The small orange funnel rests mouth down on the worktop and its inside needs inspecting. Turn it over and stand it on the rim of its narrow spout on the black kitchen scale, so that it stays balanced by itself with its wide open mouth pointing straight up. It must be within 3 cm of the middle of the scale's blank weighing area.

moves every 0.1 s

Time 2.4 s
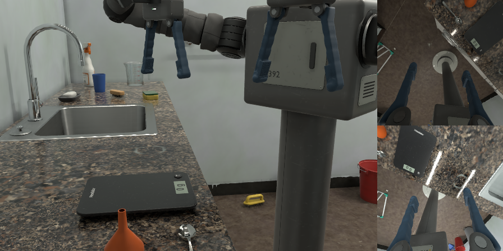C516 R486530459500600500433500574124e449484532 L545527396500600500433500574124e610487351

hold
L496501499
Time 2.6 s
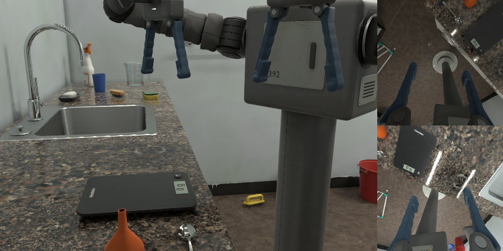C516 R486530459500600500433500574124e449484532 L545527396500600500433500574124e610487351

L489503496499499501500
L476507492498497501500
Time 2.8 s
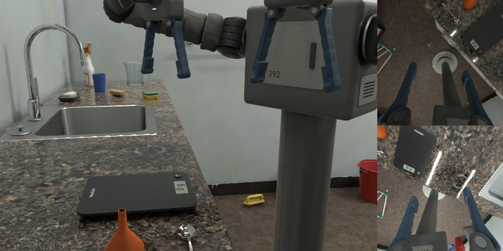C516 R486530459500600500433500574124e449484532 L542527395499600500432500574124e610487351

L462512488497496502500
L451516485496495503500
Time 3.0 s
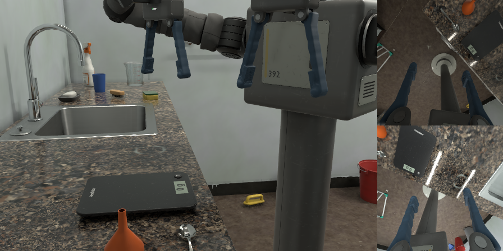C516 R486530459500600500433500574124e449484532 L535530393499600498430501572124e606487351

L445518482495494504460
L442519481494493505460
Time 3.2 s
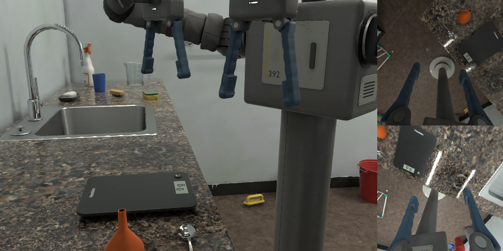C516 R486530459500600500433500574124e449484532 L526533390497600495428501569095e600488352

L441520480493493506460e462510508
L442522480493493506472
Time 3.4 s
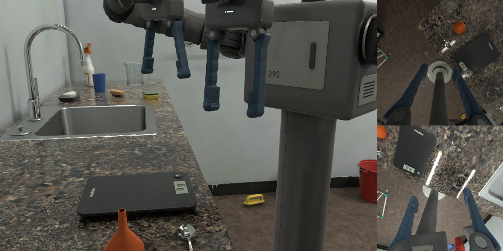C516 R486530459500600500433500574124e449484532 L515536386494599491425502566061e593489354

L443522480493492506500
L444524480492492506500
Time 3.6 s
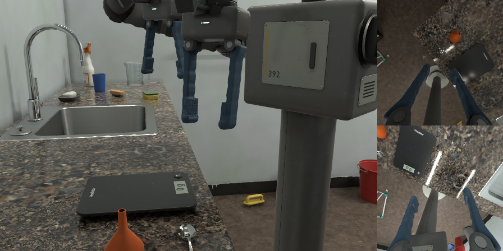C516 R486530459500600500433500574124e449484532 L505540383492599487421502562056e586491356

L444525479492491507500
L445528478491490508500e466519513
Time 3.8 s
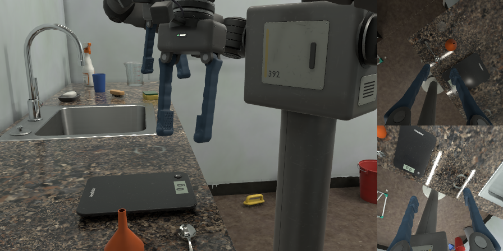C516 R486530459500600500433500574124e449484532 L495545379490598482418502557056e580493358

L447531478490489508500e467523513
L454534479491490508500
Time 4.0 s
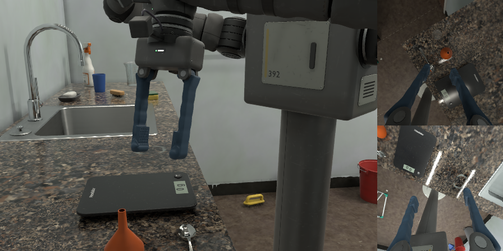C516 R486530459500600500433500574124e449484532 L486550376487596476414502552056e573496361

L462535481493492506500
L474530484495495504500
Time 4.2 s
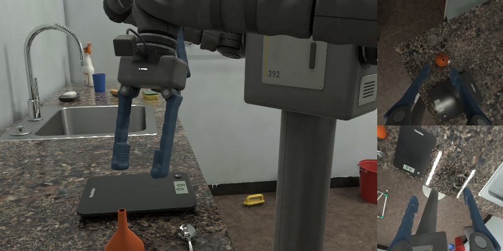C516 R486530459500600500433500574124e449484532 L480557372486595472412501547056e569500363

L484523489
L492514494
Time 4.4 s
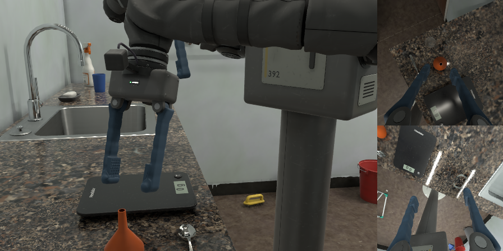C516 R486530459500600500433500574124e449484532 L477560371485594470411501546056e566503364

hold
hold
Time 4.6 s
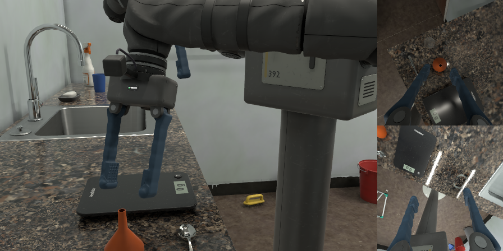C516 R486530459500600500433500574124e449484532 L477561370485594470411501546056e566504364

hold
hold
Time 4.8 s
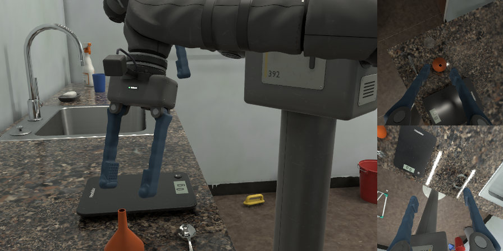C516 R486530459500600500433500574124e449484532 L477561370485594470411500546056e566504364

L499506498
L498513497
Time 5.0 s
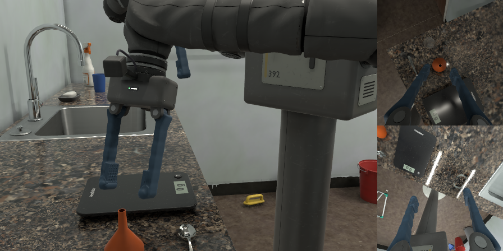C516 R486530459500600500433500574124e449484532 L477562370484594470411500546056e566505364

L497523493
L495528492e500512500
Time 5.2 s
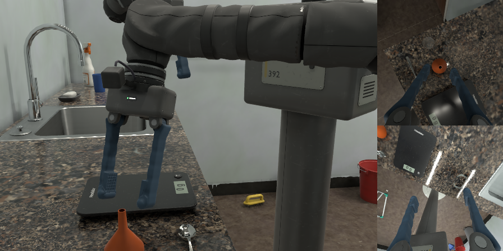C516 R486530459500600500433500574124e449484532 L476567369485594470411501546056e566506364

L496526492e500509500
L497518494
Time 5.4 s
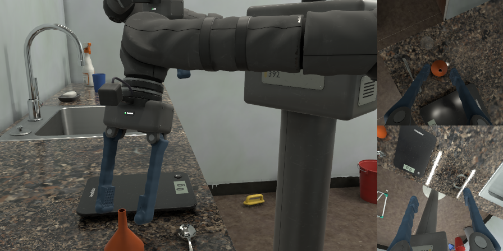C516 R486530459500600500433500574124e449484532 L475571367485594470411501546056e566508364

L499510497
hold
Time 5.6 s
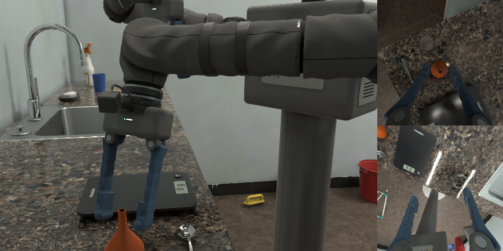C516 R486530459500600500433500574124e449484532 L475573367485594470411500546056e566509364

hold
hold
L500500500500500501460
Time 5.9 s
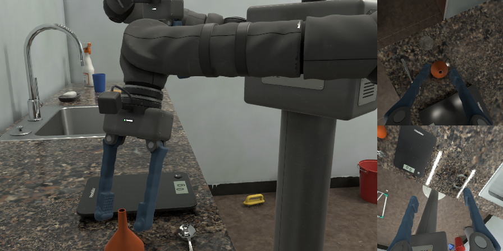C516 R486530459500600500433500574124e449484532 L475573367484594470411500546056e566509364

L500500500500500500460
L500500500500500500460
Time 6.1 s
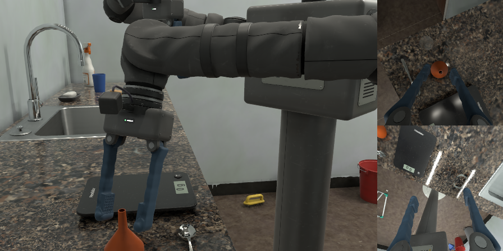C516 R486530459500600500433500574124e449484532 L475573367484594470411500546047e566510364

L499500500500500500460
L500500500500500500474
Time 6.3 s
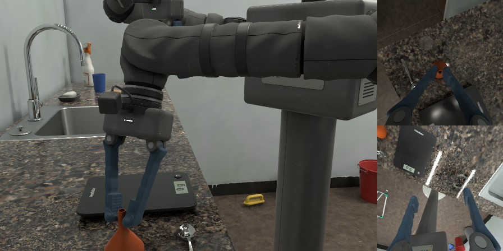C516 R486530459500600500433500574124e449484532 L475573367484594470411500546016e566509364

hold
L500500500
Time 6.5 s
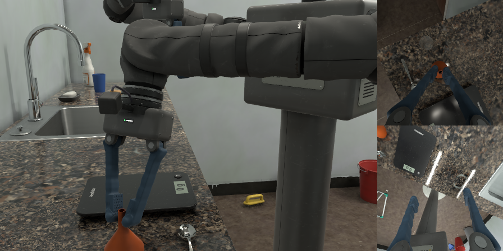C516 R486530459500600500433500574124e449484532 L475573367484594470411500546013e566509364

hold
L500500500500500500495
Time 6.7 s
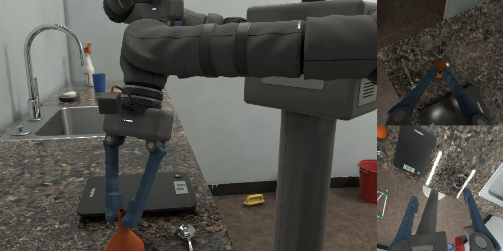C516 R486530459500600500433500574124e449484532 L475573367484594470411500546012e566509364

L500500500500500500495
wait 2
R499501495499501498500 L500497500
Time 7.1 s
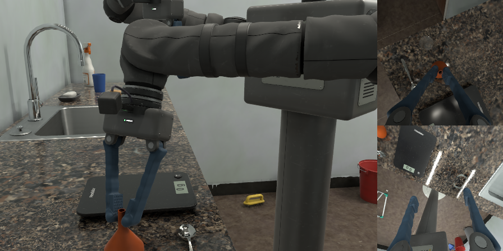C516 R486530459500600500433500574124e449484532 L475573367484594470411500546012e566509364

R498503488497503496500 L500493500
R497506478494506491500 L500486501502500501500
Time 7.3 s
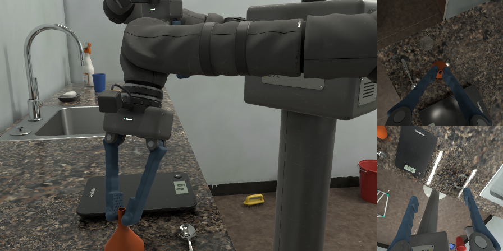C516 R486530458502600499434502575124e449485531 L475572367484594469411500546012e566509364

R495508469491509488500 L500481502505499503500
R493509464489511485500 L500477503510498507500
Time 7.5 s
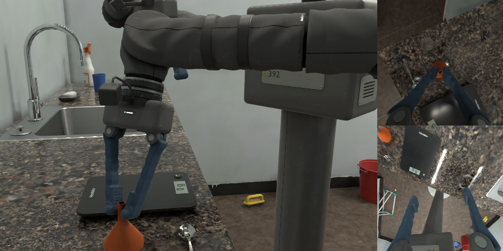C516 R485531453509599494438510578124e448489531 L475569367483594471411498546012e567508364

R492509464488511485500 L500477505515497510500
R492509466488511484500 L501479506519496512500
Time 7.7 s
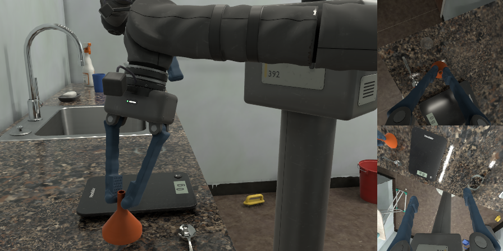C516 R484533446517598486445521581124e447495531 L475565368478595478411490544012e570508362

R492508468488511485462 L501480508520496513500
R491507469488511485500 L502481509520496513500
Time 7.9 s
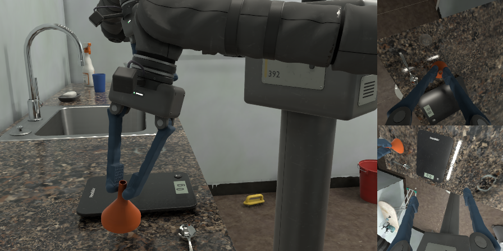C516 R483534441525594478453532582124e446500531 L475561369472595490411478540012e575510359

R491506471488511485500 L502481510520496513500
R491506472488511485500 L502482510521496513500e526526490
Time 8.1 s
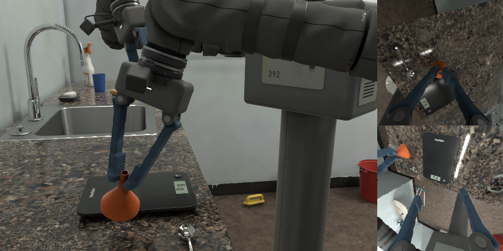C516 R481535435532590470462541583092e446506532 L476558371464593500412467534012e579513357

R492506473488511484500 L502483511521496513500e525529492
R493506474488511484500 L503484512520496513500e525531494
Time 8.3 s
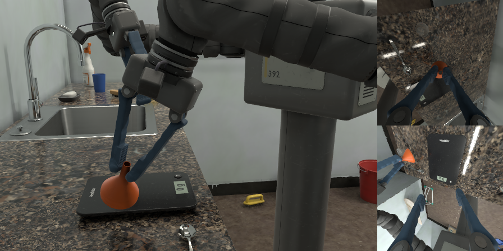C516 R479537431538584461472550582086e446511534 L476555373457590511414456527012e584518355

R492505475488511485500 L504485513520496513500
R492505476488511485500 L504486514520496513500
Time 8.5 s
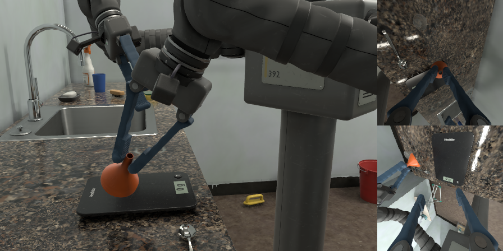C516 R478538426543577453482558579086e446516535 L477552375450584520418447519012e588523354

R493504477488511485500 L505487515520496513500
R494504478488511484500 L505487516520496513500
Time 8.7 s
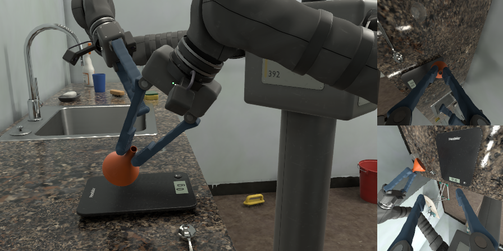C516 R477538422546570445493565576086e447522536 L477549378443577529422439510012e592529354

R494504479488511485500 L506488517520496513500
R495504479489511485500 L507489518521496513500
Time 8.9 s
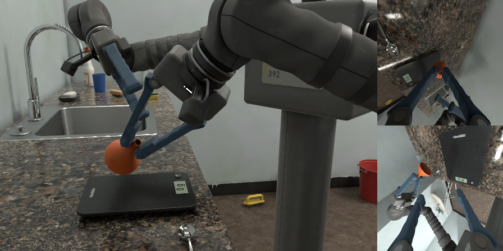C516 R476539418548561437504570571086e448527538 L478547381437569536426432500012e597535354

R496503479489511485500 L507490519521497514500
R497503479488511484500 L507491520521497514500
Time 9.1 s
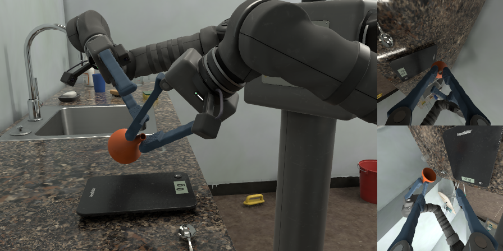C516 R475540414549552430515574566086e449532539 L480545384431559542432427490012e601541355

R498503479488511484500 L507492520520496514500
R499504479488511485500 L507494518520496513500
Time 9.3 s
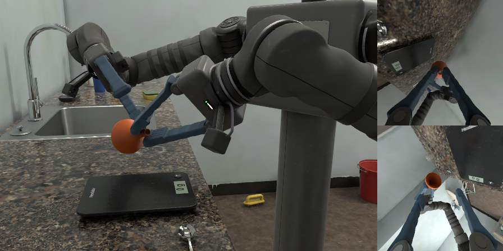C516 R474540411549542423527576559086e451538540 L481544387426547547439424479012e605549358

R501503479489511485500 L506495516520496513500e518544523
R503504477490509487500 L504496511518497511500
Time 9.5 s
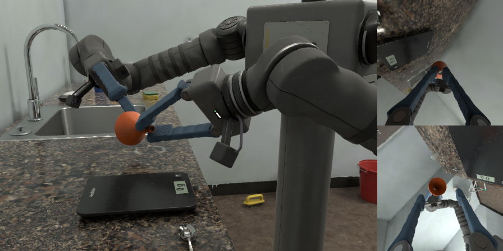C516 R474541407547533418537577552086e453543540 L482543390421535550445423468012e609556361

R505505475492507490500 L502497508514497509500
R507506476495505494500 L501498503508498506500
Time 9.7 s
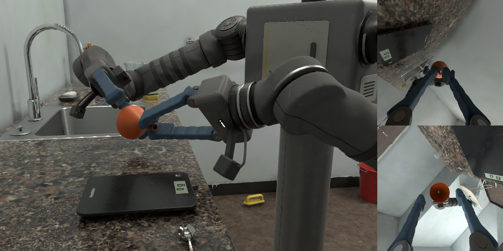C516 R475541403545525414545577546086e455548539 L483542392418526552450423460012e611562365

R507505481 L501499502504499503500
R505502489499501499500
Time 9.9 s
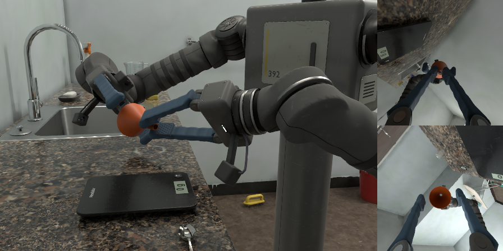C516 R476542399544522413548577543086e456550536 L483542392417522552453423457012e612564366

hold
hold
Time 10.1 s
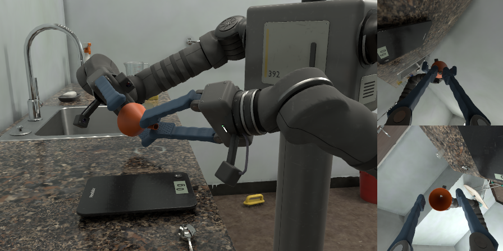C516 R477543398544522413548577543086e456551535 L483542392417522552453423456012e612564366

hold
R500500500500500500466
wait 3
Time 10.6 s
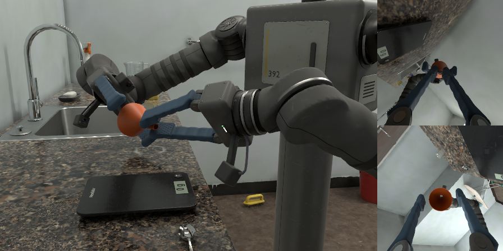C516 R477543398544522413548577543086e456551535 L483542392417522552452424457012e612564366

hold
hold
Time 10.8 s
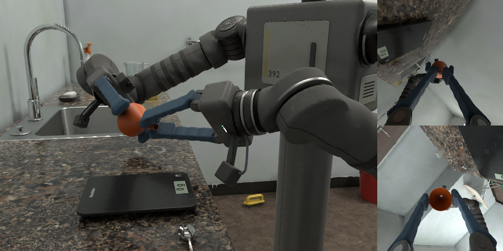C516 R477543398544522413548577543056e456551535 L483542392417522552453423457012e612564366

hold
L500500500500500500504
hold
R500500500500500500497
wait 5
L500500500500500500532
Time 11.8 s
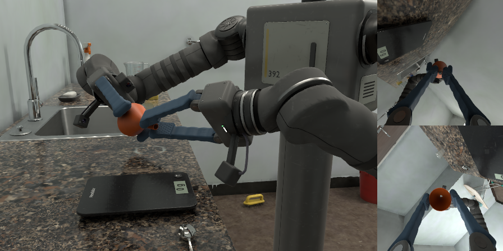C516 R477543398544522413548577543054e456551535 L483542392417522552453423456012e612564366

hold
hold
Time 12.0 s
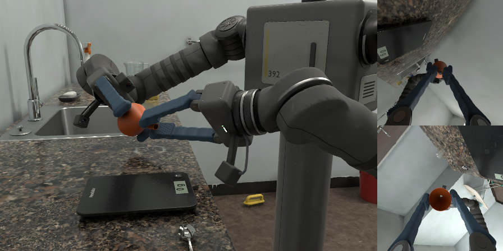C516 R477543398544522413548577543055e456551535 L483542392417522552453423456023e612564366

hold
R500500500500500500506
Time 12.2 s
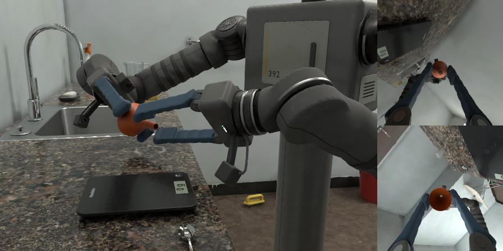C516 R477543398544522413548577543055e456551535 L483542392417522552453423456044e612564366

hold
hold
hold
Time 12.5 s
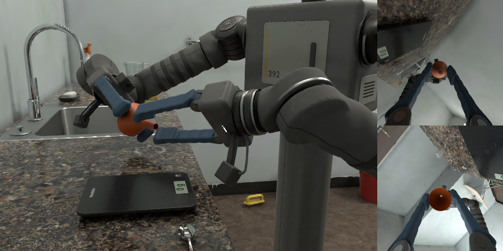C516 R477543398544522413548577543055e456551535 L483542392417522552453423456044e612564366

hold
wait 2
L505499497
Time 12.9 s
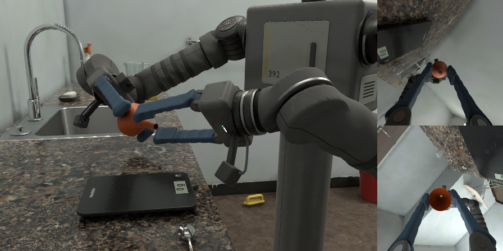C516 R477543398544522413548577543055e456551535 L483542392417522552453423456044e612564366

R500501500501500501500 L512498492
R500502501504499505500 L521496485
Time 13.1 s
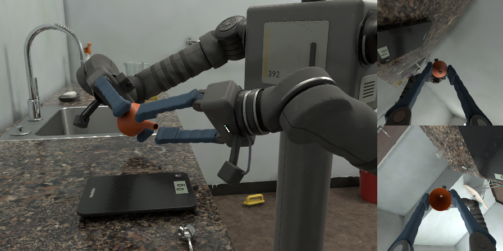C516 R477543398544522413548577543055e456551535 L485541391417522552453423456044e613564366

R499503502508498510500 L527495480
R498503504511497514500 L529495478
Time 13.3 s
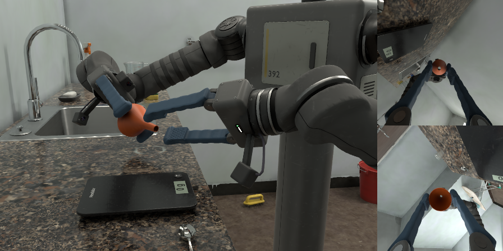C516 R477543398543527414544577546055e454548534 L489541388417522552453423456044e618563365

R498504505513496517500 L527496479
R497505505513496517500 L523497480500501500500
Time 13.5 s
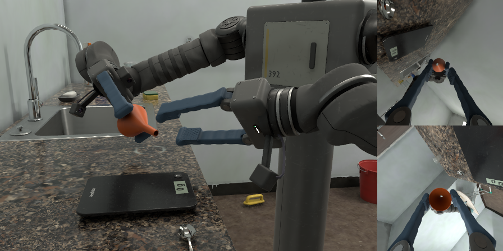C516 R477544399542537417535577553055e452542533 L494540384417522552453423456044e622562364

R497506505514496518500 L519498482
R497507506514496518500 L515500485
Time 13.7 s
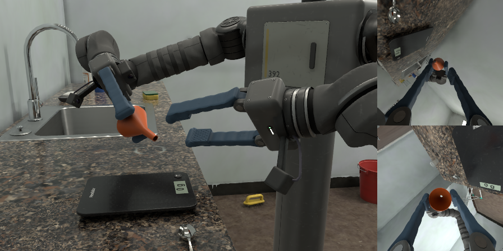C516 R476545400539548422526576560055e450536531 L498540380417522552452423457044e626560364

R496506507514496518500 L511499488
R496507507514496518500 L508500491
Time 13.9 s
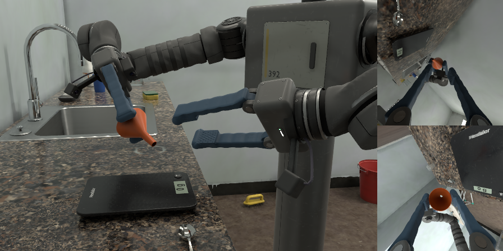C516 R475546401535559427516573566055e448530529 L500539378417522552452423457044e627560364

R495507508514496517500 L505500494
R496508508514497517500
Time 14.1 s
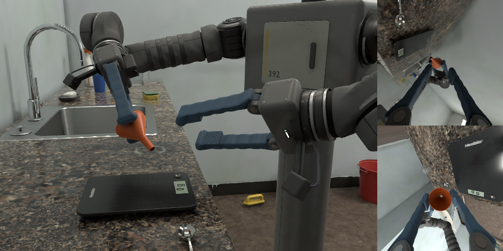C516 R475547402530568433507568573055e447525526 L501539377418522552452423457044e628559363

R495509508514497518500
R496509508513496518500
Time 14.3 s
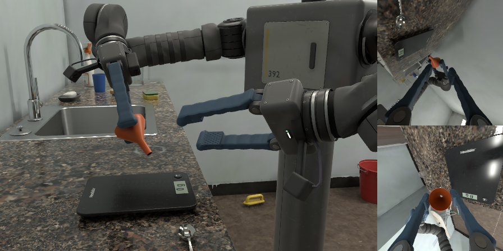C516 R474549404524576440499562578055e446520523 L501539377418522552452423457044e628559363

R495510508513496518500
R495510508514496517500
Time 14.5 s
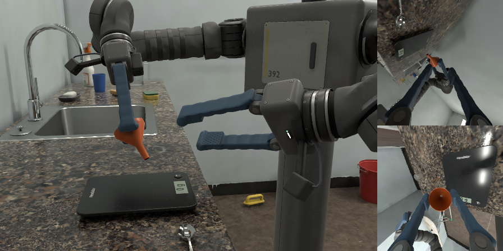C516 R473551405517583446490556583055e446515520 L501539377418522552452423457044e628559363

R495511508514497517500
R495511508514497518500
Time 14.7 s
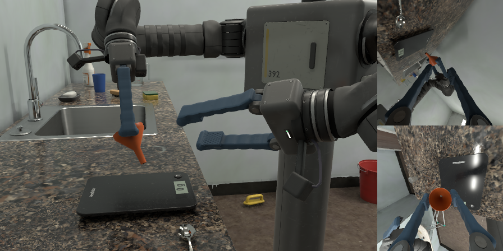C516 R472553406509588454483547587055e447510516 L501539377418522552452423457044e628559363

R495512508514496518500
R496512507514496518500
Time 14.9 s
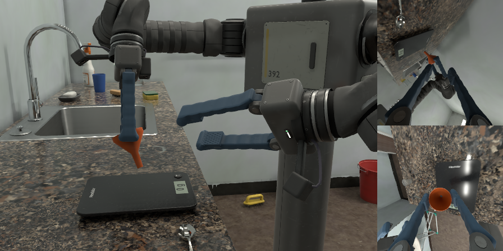C516 R471555408500592462476537590055e447505512 L501539377418522552452423457044e628559363

R495513506514496518500
R496513506513497518500
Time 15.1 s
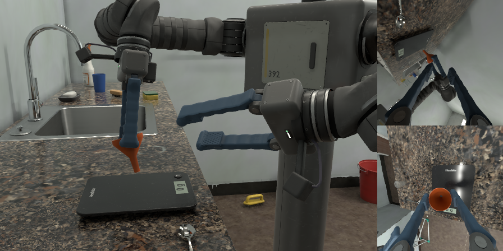C516 R471557409491595470471527592055e449501507 L501539377418522552452423457044e628559363

R496514506513497517500
R497514505512497516500
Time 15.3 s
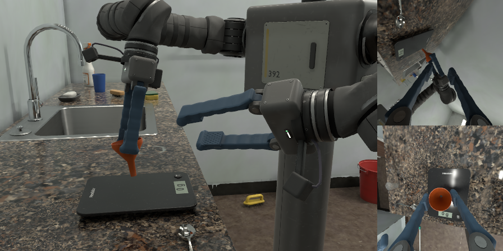C516 R470560410481595477466516593055e450497502 L501539377418522552452423457044e628559363

R497514504511497514500
R498514502507498510500
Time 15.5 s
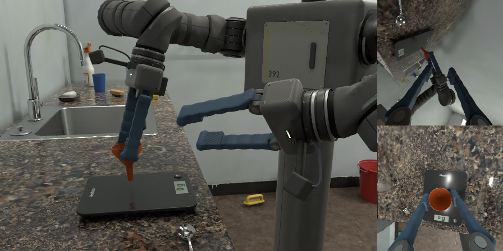C516 R469562411473595483464506593055e453494498 L501539377418522552452423457044e628559363

R499514501504499505500
R499510501502499502500
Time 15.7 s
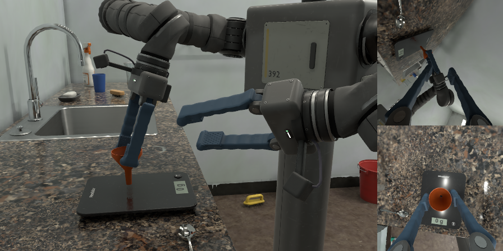C516 R469565411469594486463502593055e454493495 L501539377418522552452423457044e628559363

hold
hold
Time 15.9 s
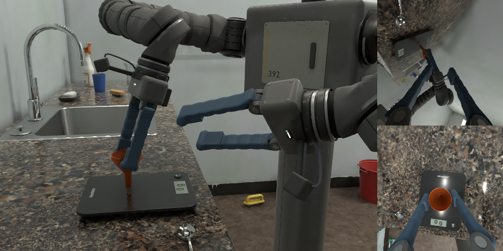C516 R469566411469594487462501593055e454494495 L501539377418522552452423457044e628559363

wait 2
R501502500
R500504500
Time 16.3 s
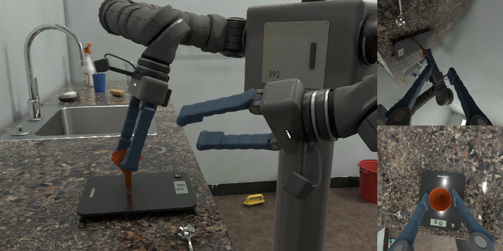C516 R469566411469594487462501593055e454494495 L501539377418522552452423457044e628559363

R500505500
R500504500
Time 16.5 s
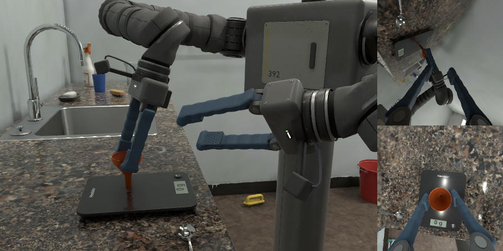C516 R469567411469594487462501593055e454494495 L501539377418522552452423457044e628559363

R500503500
R500502500
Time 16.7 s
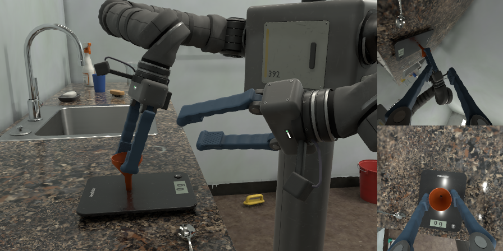C516 R469567411469594487462501593055e454494495 L501539377418522552452423457044e628559363

R500502500
R500502500
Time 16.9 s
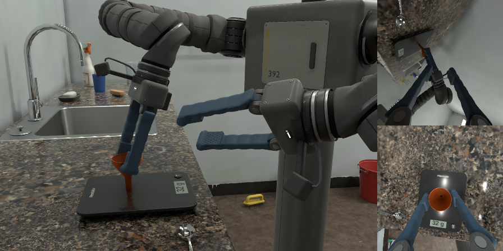C516 R469568411469594487462501593055e454495495 L501539377418522552452423457044e628559363

R500503500
R500500500
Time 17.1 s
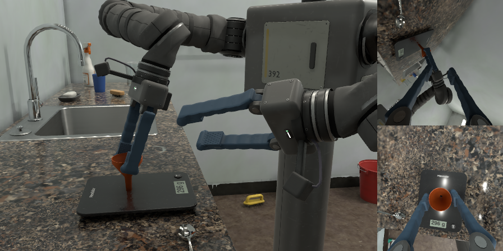C516 R469568411469594486462501593055e454495495 L501539377418522552452423457044e628559363

hold
hold
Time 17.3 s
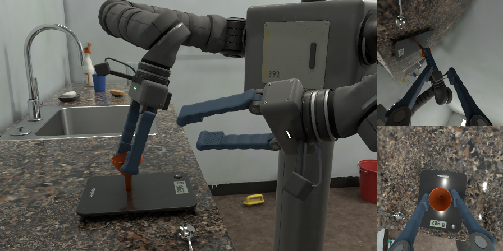C516 R469568411469594487462501593055e454495495 L501539377418522552452423457044e628559363

hold
hold
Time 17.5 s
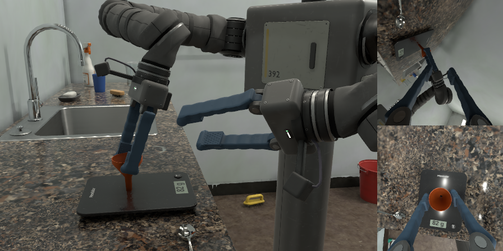C516 R469568411469594487462501593055e454495495 L501539377418522552452423457044e628559363

hold
R500500500500500500535
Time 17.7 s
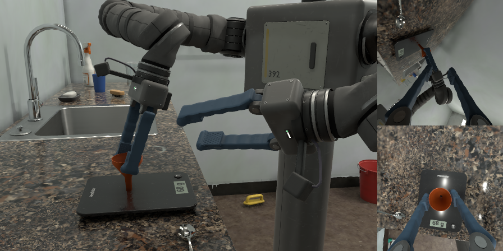C516 R469568411469594487462501593055e454495495 L501539377418522552452423457044e628559363

hold
hold
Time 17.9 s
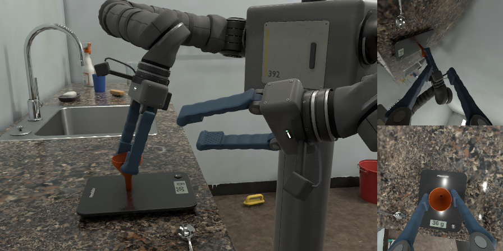C516 R469568411469594487462501593055e454495495 L501539377418522552452423457044e628559363

hold
hold
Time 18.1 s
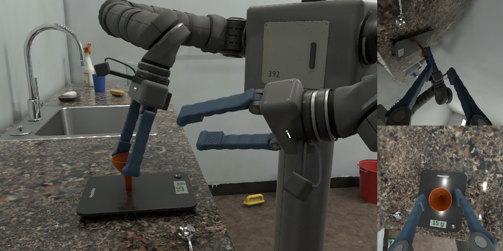C516 R469568411469594487462501593090e454495495 L501539377418522552452423457044e628559363

hold
hold
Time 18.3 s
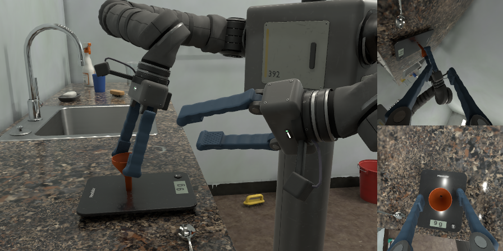C516 R469568411469594487462501593090e454495495 L501539377418522552452423457044e628559363

hold
R503493501
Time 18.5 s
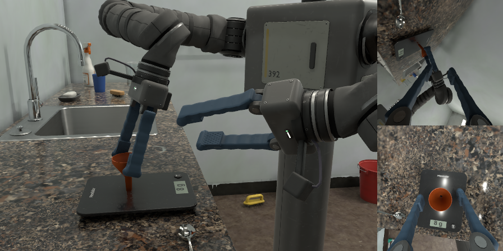C516 R469568411469594487462501593090e454495495 L501539377418522552452423457044e628559363

R506483502
R511466505
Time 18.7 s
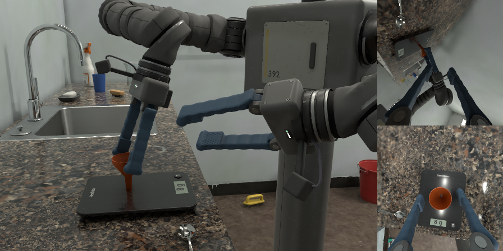C516 R470565411469594486462501593090e454493495 L501539377418522552452423457044e628559363

R515453507
R517447508
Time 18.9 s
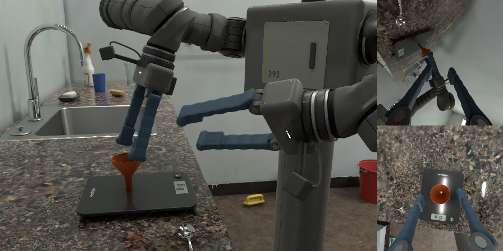C516 R472558412469594486462501592090e455488495 L501539377418522552452423457044e628559363

R517450508
R513462506
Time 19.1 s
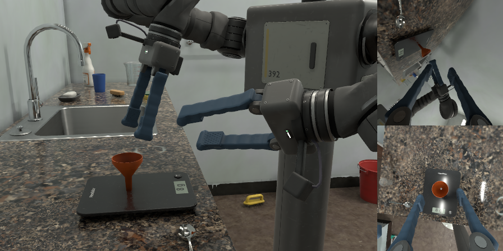C516 R475549414469594486462501592090e456482496 L501539377418522552452423457044e628559363

R509474504
R504487502
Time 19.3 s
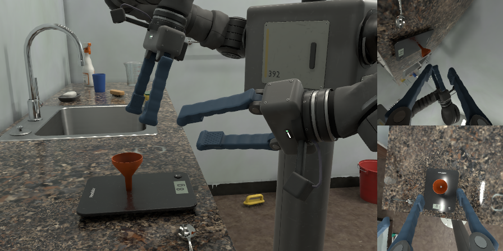C516 R477543415469594486462501592090e457479497 L501539377418522552452423457044e628559363

hold
hold
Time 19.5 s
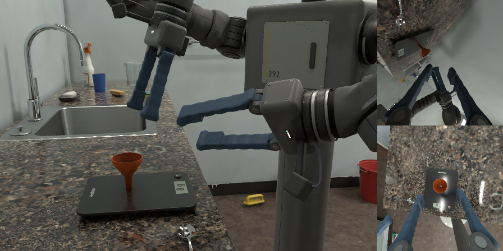C516 R478542415469594486462501593090e457478497 L501539377418522552452423457044e628559363

hold
hold
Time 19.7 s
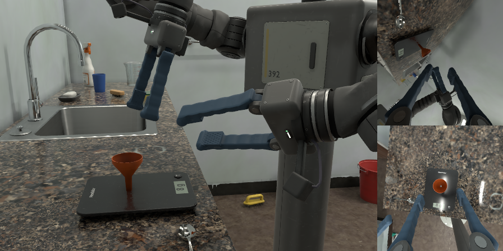C516 R477542415469594486462501593090e457478497 L501539377418522552452423457044e628559363

R500500500
hold
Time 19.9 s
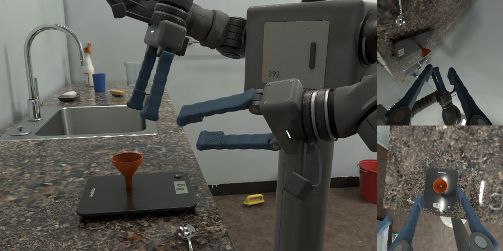C516 R477542415469594487462501593090e457478497 L501539377418522552452423457044e628559363

hold
hold
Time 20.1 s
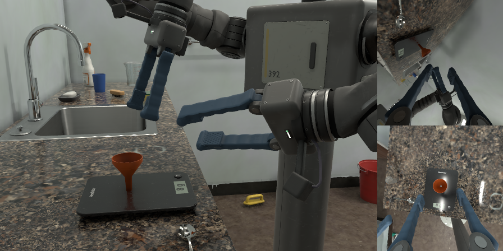C516 R477542415469594487462501593090e457478497 L501539377418522552452423457044e628559363

hold
hold
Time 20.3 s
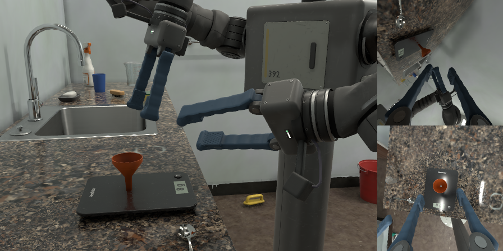C516 R477542415469594487462501593090e457478497 L501539377418522552452423457044e628559363

done
